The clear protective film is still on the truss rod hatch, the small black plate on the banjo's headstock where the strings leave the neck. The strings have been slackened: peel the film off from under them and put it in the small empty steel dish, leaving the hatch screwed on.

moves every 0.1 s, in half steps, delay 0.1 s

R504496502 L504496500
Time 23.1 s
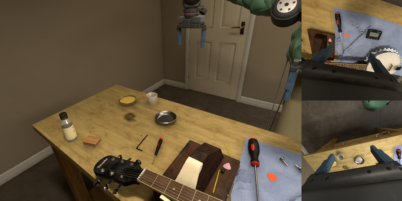C529 R539553473500600500578500438110e576477593 L584559334500600500578500438110e706520302

R504502500 L504502500
R504516500e483532491 L504516502e488524505
R502534502e483550491 L504534502e488542505
R502546502e483560491 L502548500e488552505
R502544500e483556491 L502544500e488548505
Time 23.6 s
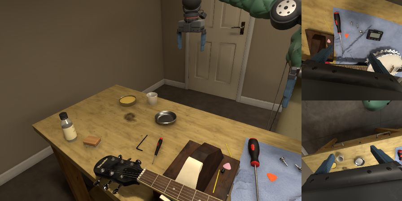C529 R539557473500600500578500438110e576481593 L585563335500600500578500438110e706524302

R504540502e485554491 L504540500e488546505
R504532502e487554493 L504532500e488542505
R504522502e487550493 L504522502e486536505
hold
hold
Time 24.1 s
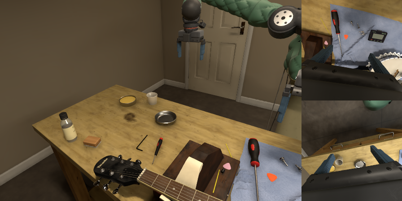C529 R539568473500600500578500438110e576491593 L584574334500600500578500438110e706534302

hold
hold
hold
Re483520493
Re478542500
R504496502e474560502
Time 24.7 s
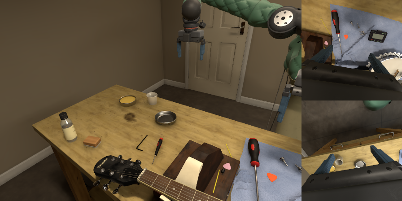C529 R539568473500600500578500438110e576492593 L584574334500600500578500438110e706535302

Re472566502
Re472564498
Re472562496
Re474560496
Re475556494
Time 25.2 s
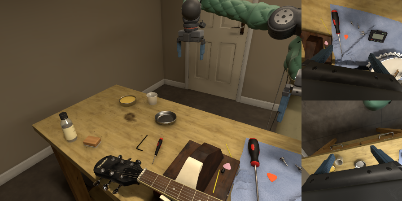C529 R539568473500600500578499438110e573504595 L584574335500600500578500438110e706535302

Re477552494
Re477552492
Re479548494
Re479546490
Re479544488
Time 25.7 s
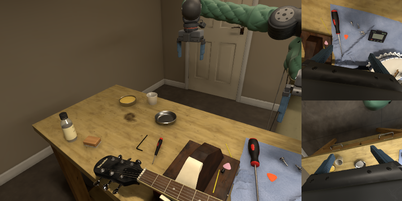C529 R539568473500600500578500438110e570515596 L584574334500600500578500438110e706535302

Re481538489
Re483534489
Re483534489
hold
Re485528489
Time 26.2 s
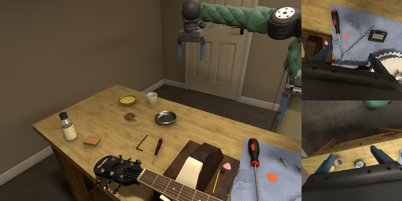C529 R539568473500600500578500438110e569522596 L584574334500600500578500438110e706535302

Re485530489
Re483534485
hold
Re485526487
hold
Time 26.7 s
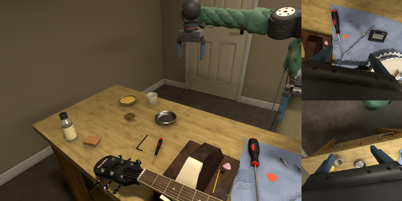C529 R539568473500600500578500438110e567527595 L584574334500600500578500438110e706535302

Re487520489
hold
Re487520489
hold
Re487520489
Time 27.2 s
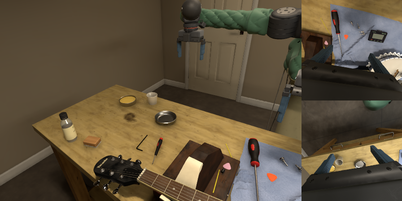C529 R539568473500600500578500438110e567531595 L584574334500600500578500438110e706535302

hold
Re487518489
hold
R499496488
R492498477498500498500
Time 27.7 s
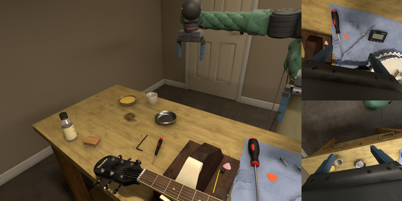C529 R539568473500600500578500438110e566535594 L584574334500600500578500438110e706535302

R482498455498498496500
R475500438496496494500
R467500418496496494500
R461500409496498494500
R460500405496498496500e436514405 L504496500
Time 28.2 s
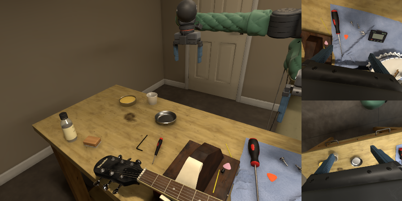C529 R533568459504600497579495439110e556537583 L584574334500600500578500438110e706535302

R460500405494498496500e442508404 Le489502507
R460500403494498496500e444510402
R460500405494498496500e448512402 L504498502
R460502403496496496500e452510397
R458502403496496494500
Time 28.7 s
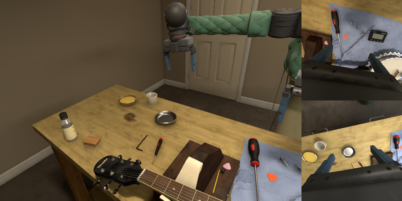C529 R523569436509599494580489441110e542539559 L584574334500600500578500438110e706535302

R458500405494498494500
R460502405494498496500 L504496502
R461502407494496496500
R460502403494496496500e473506388
R460502405496498496500
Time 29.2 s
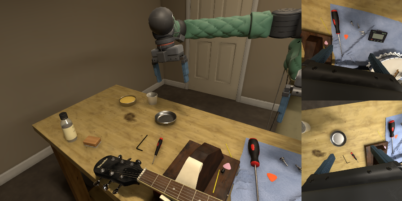C529 R511571411514598490581482444110e533542534 L584574334500600500578500438110e706534302

R458502403496498496500
R458506405494498496500
R460506405494498496500e491502384
R460506403494498496500e494494378
R460506403494498496500e500498374
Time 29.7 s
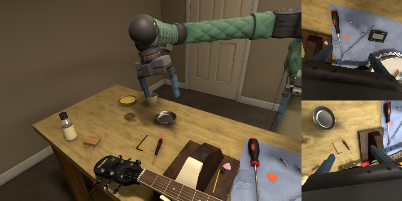C529 R499574382521597486581475447110e529542508 L584574334500600500578500438110e706534302

R461508407494498496500e506508373
R460510405494496496500e511506361
R461516407496498496500e521508360
R462514405496498496500e530504351
R465520406494498496500e538504343
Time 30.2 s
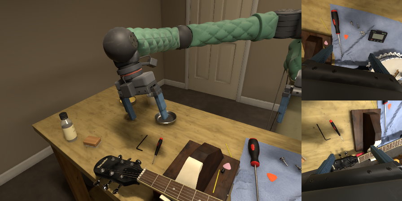C529 R487577357526595482581469450110e531542479 L584574334500600500578500438110e706535302

R465528408494498496500
R472536420496498496500
R483540433496496496500
R495536460496498498500
R505532482496498498500
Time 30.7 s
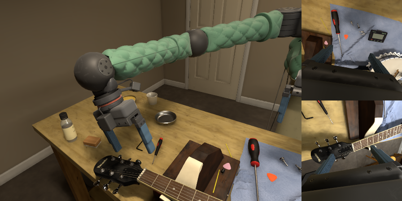C529 R478586334532593480580462454110e542542445 L584574334500600500578500438110e706534302

R506518500
R506504504
hold
R508496503
hold
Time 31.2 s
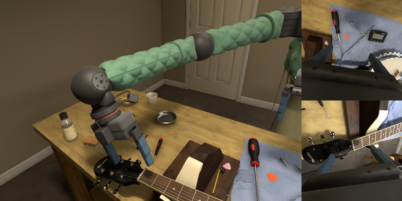C529 R478591331533592478580461456110e545544439 L584574334500600500578500438110e706534302

R511504507502502502500
R513510509504504502500
R511514509
R510514503
R510514501
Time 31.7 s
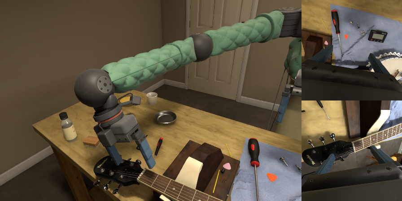C529 R479593331532593480580462453110e544545441 L584574334500600500578500438110e706534302

R512512499
R510510501
R510508501
R508506503
R508504503
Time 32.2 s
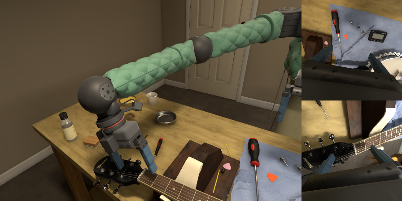C529 R479597331532593480580462453110e544548442 L584574334500600500578500438110e706534302

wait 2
R508498501
hold
R510498499
hold
R512496499
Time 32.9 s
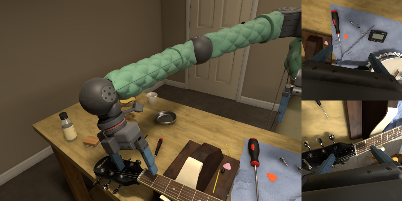C529 R480598331532593480580463453110e544548442 L584574334500600500578500438110e706534302

R514496499
hold
R512496499
hold
hold
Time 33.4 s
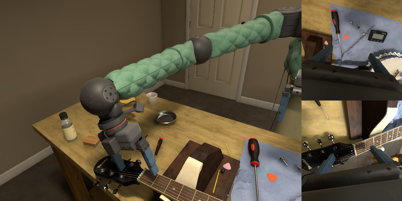C529 R480598331531593480580463453110e544548442 L584574334500600500578500438110e706534302

R510496499498500496500
hold
R510494501496500494500
R510494501496500494500
R510494501496500494500
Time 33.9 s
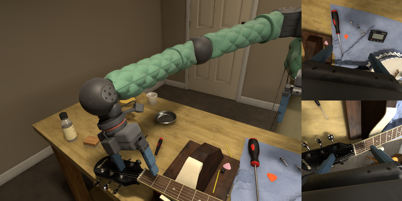C529 R480598330532592479580462453110e544548441 L584574334500600500578500438110e706534302

R510494501496500494500
R510494501493500492500
R510492501493500492500
R510492501491500493500
R508492503489500493500
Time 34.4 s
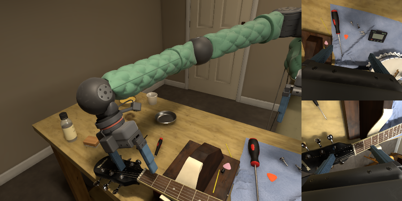C529 R480597331536590476578457455110e544549441 L584574334500600500578500438110e706534302

R508492503489500493500
R508490503489502493500
R508490503492502495500
R508492503
R508490501
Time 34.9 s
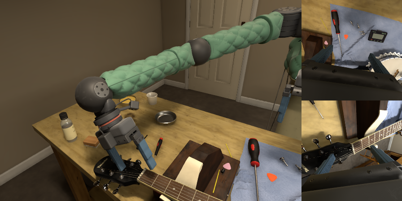C529 R480596331541586469575449458110e543551444 L584574334500600500578500438110e706534302

R510488501500500502500
R510488501 L504496500
R510490503
R508492503502500502500
R504496504504500506490
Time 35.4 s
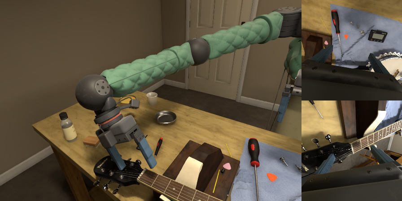C529 R480594331540586469576450458110e542550445 L584574334500600500578500438110e706534302

R504498504507500508500
R502500504506500506480
R504502504504500506500
R504506504505500508490
R500506506507502508500
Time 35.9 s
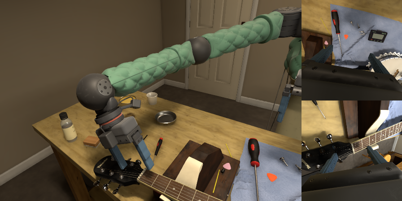C529 R480595331536590473578456456090e542549444 L584574334500600500578500438110e706534302

R500506504507500508490 L504496502
R498504506507500508500
R497502508505500508490
R497502508505500508500
R495502508505500508490
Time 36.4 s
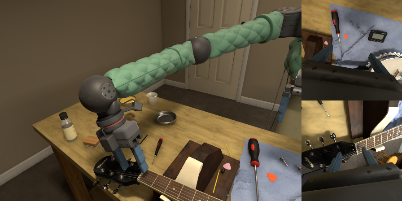C529 R478598331530593478581463454060e543549444 L584574334500600500578500438110e706534302

R497502508507500508500
R497500508507500508490
R499500508505500508500
R499500508504500506490
R497500508
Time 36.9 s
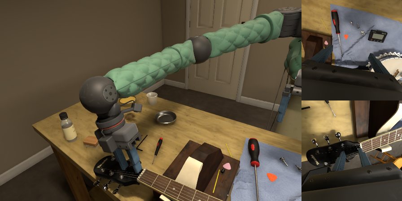C529 R476599333523596483583471452040e543548443 L584574334500600500578500438110e706534302

R496498506502500502490
R497500508
R499500508
hold
R506496504
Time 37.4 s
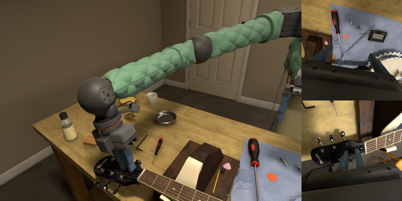C529 R473600334522596485583473451020e544547442 L584574334500600500578500438110e706534302

R506496504500500500489
hold
R508496503
hold
R506496506498500500492
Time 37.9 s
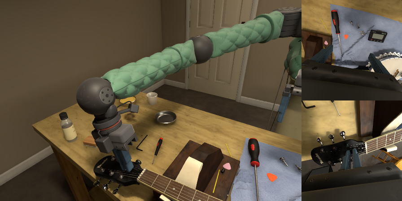C529 R473600334522596485583473452008e544547441 L584574334500600500578500438110e706534302

hold
R506496504
hold
hold
hold
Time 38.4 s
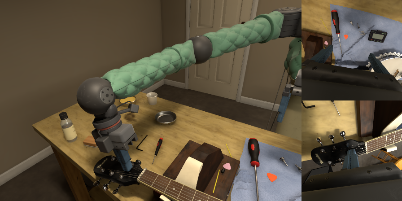C529 R473600335522596484583473452000e544548442 L584574334500600500578500438110e706534302

hold
hold
R510492503
hold
hold
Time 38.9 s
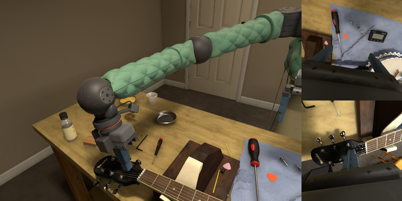C529 R473600335522596484583473452000e543547442 L584574334500600500578500438110e706534302

R506494504
hold
hold
R506494504
R506492504
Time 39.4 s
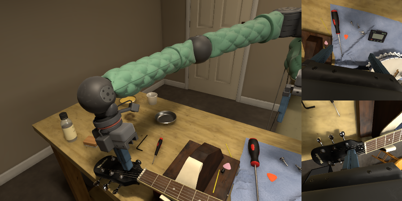C529 R473600335522596484583473452000e543547442 L584574334500600500578500438110e706534302

R506490506
hold
R504492506
R502494506
R502494506
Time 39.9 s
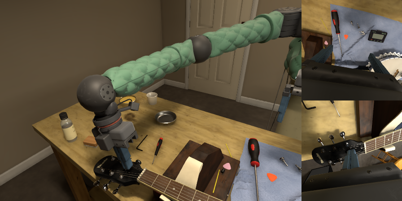C529 R473599335522596484583473452000e543547443 L584574334500600500578500438110e706534302

R502496506
R500496506
R500496506
hold
hold
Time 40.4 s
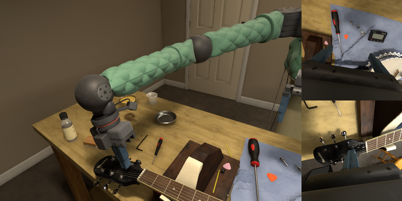C529 R472599335523596484583472452000e544547442 L584574334500600500578500438110e706534302

hold
R505496508
R503496508
R501496508
R501496508
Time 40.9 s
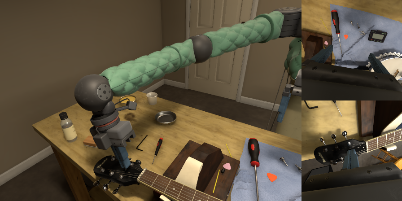C529 R471599336523596484583472452000e544547442 L584574334500600500578500438110e706534302

R501496510
R505496508
R506496506
L504498500
R508496503
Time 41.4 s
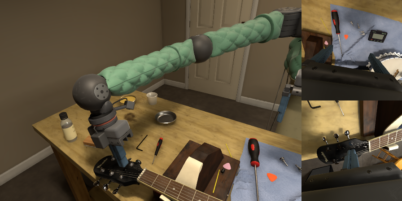C529 R470599337522596484583473452000e544546441 L584574334500600500578500438110e706534302

hold
hold
R501498508498502504500
R493498513496502506500e518498469
R483500519496502506500e519496464
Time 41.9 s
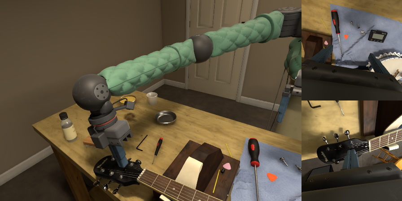C529 R469599337521596484583474451000e543547442 L584574334500600500578500438110e706534302

R478496522494502506500e517496461
R474492524494504506500e517498461
R472482524494502506500e519492460
R474468522497502508500
R474450524496502506500
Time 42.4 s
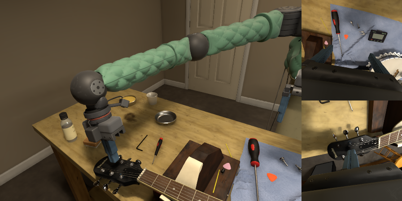C529 R462599342516597480584476451000e541545447 L584574334500600500578500438110e706534302

R491436533500500498500
R510438545503498492500
R531450560505496488500
R546468575507496483500
R555484586505498486500e476516582
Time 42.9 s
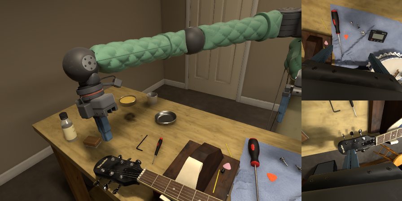C529 R460585351518596481583474451000e537540456 L584574334500600500578500438110e706534302

R563488587499498490500e474520606
R565494589e478524608
R567498587498500494500e486526599
R567500587498500494500e494526601
R565506585497500492500e499522594
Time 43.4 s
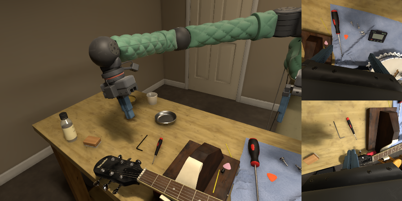C529 R475583374525595482582469452000e530545492 L584574334500600500578500438110e706534301

R563508587
R565514589498500494500 L504498500
R567516589498500494500
R565520585497498492500
R563528583497498492500e516506581 L502496500
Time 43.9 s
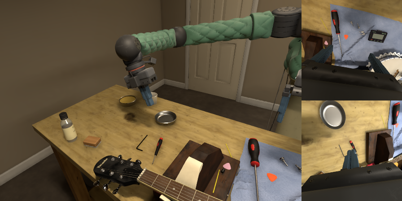C529 R491587397529593479580465452000e531548523 L584574334500600500578500438110e706534301

R563536581498500494500
R552542568498500494500
R543550557498500494500
R529544534
R518536519500500496500
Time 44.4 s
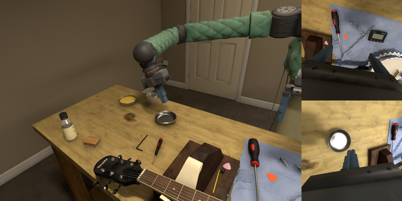C529 R504597416533591477579460454000e537549545 L584574334500600500578500438110e706534302

R511520507 L504498500
hold
hold
hold
R498506504
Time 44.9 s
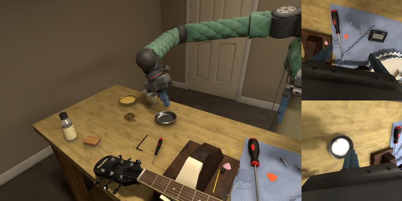C529 R506603419535591477578458454000e538549548 L584574334500600500578500438110e706534302

R494518504
R492526507
R492524507
R492520507
R492514507
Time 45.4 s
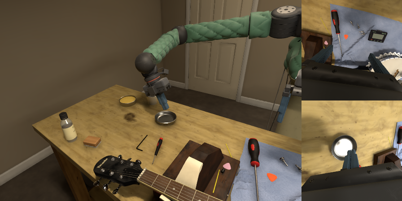C529 R504608420535591477578458454000e538551548 L584574334500600500578500438110e706534302

R494510506
R494510506500498500500
R494512506
R494514504
R496514502
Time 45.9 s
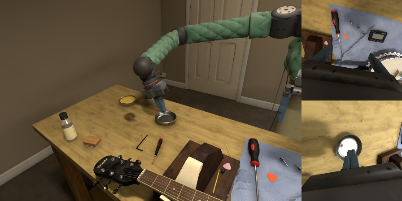C529 R502612421536591477579458455000e538552548 L584574334500600500578500438110e706534301

R500514502500500502512
R508510497507500513500
R514504495514500525520
R513500493518500531500e490496473
R510502495518500531500
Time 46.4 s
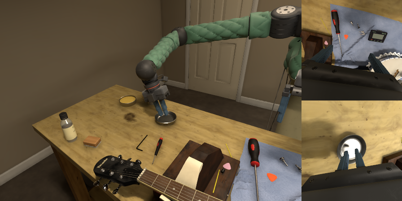C529 R502616421530593481581464453019e538552548 L584574334500600500578500438110e706534301

R506504498518500531500
R504506500518500531500
R502504502518500529500
R502502502520500530500
R502502502518500531500
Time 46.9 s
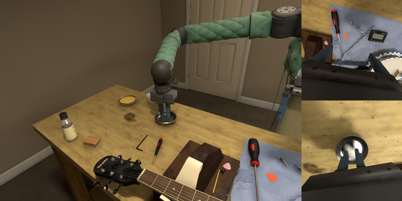C529 R503618421501600498587499450020e537551544 L584574334500600500578500438110e706534302

R502500500516500529500
R502502502516500527500
R500502502516500523500
R500502502509500515500
R502502500
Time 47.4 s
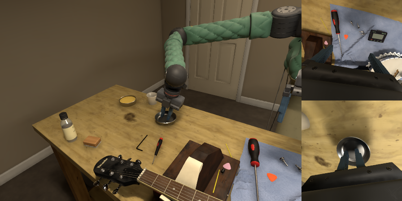C529 R503620421478597512584525452020e535552538 L584574334500600500578500438110e706534302

hold
R504502500
hold
hold
R498498502502500500507
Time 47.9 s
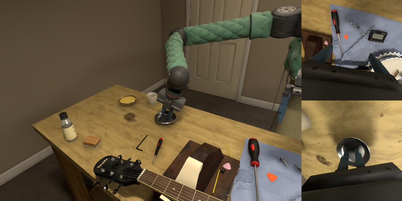C529 R503620421473595515582531452019e535553538 L584574334500600500578500438110e706534302

R494496506502500500518
R491496509500500500500
R491494509500500500528e497496492
R491496507500500500500
R492498507500500500506
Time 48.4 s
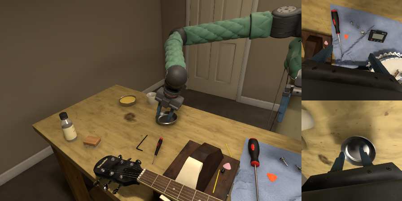C529 R500619422473595516582531452048e535552538 L584574334500600500578500438110e706534302

hold
R500498504
R500492502
R502482502
R504468500
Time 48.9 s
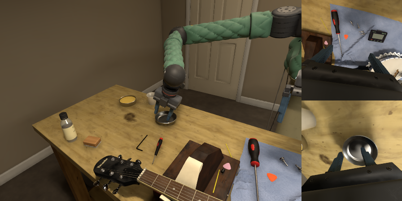C529 R499619423474595516582530452054e535551539 L584574334500600500578500438110e706534302

R504452500
R502436500
R502426502
R502422502
R502428500
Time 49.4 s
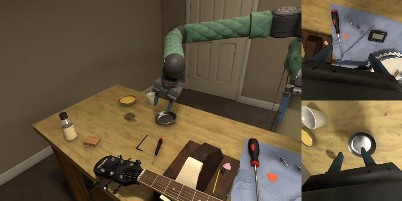C529 R499606423473595515582531452054e535548540 L584574334500600500578500438110e706534302

R504444500
R504466500
R502482500
hold
R504496502
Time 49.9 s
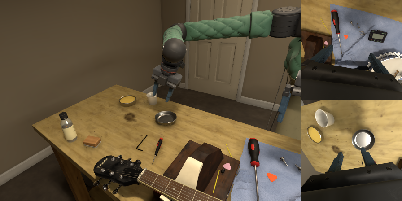C529 R499595423474595515582531452054e535546540 L584574334500600500578500438110e706534302

hold
R504496502500500500460
R502496500500500500460
R502496500500500500460
R504496500500500500460
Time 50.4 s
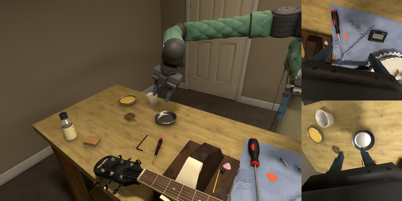C529 R499594423474595515582531452040e535546540 L584574334500600500578500438110e706534302

hold
hold
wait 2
R502496500500500502540
R502496500500500502540e495496484
R504496502500500500540e497498486
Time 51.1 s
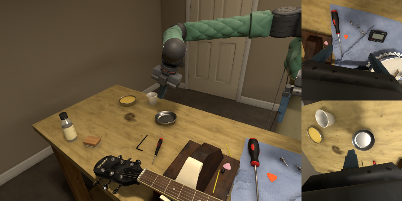C529 R499594423473595516582531452000e535546540 L584574334500600500578500438110e706534302

R502494502500500500540
R504496500500500500526
hold
hold
hold
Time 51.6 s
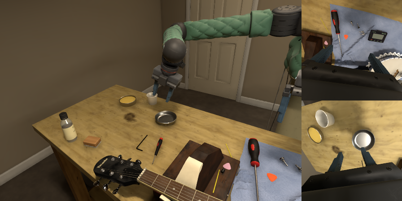C529 R499594423473595516582531452055e535545540 L584574334500600500578500438110e706534302

hold
hold
hold
hold
hold
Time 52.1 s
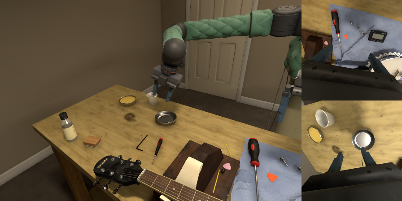C529 R499594423473595516582531452055e535545540 L584574334500600500578500438110e706534302

hold
hold
hold
hold
hold
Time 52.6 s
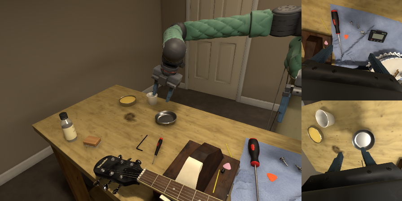C529 R499594423473595516582531452055e535545540 L584574334500600500578500438110e706534302

done
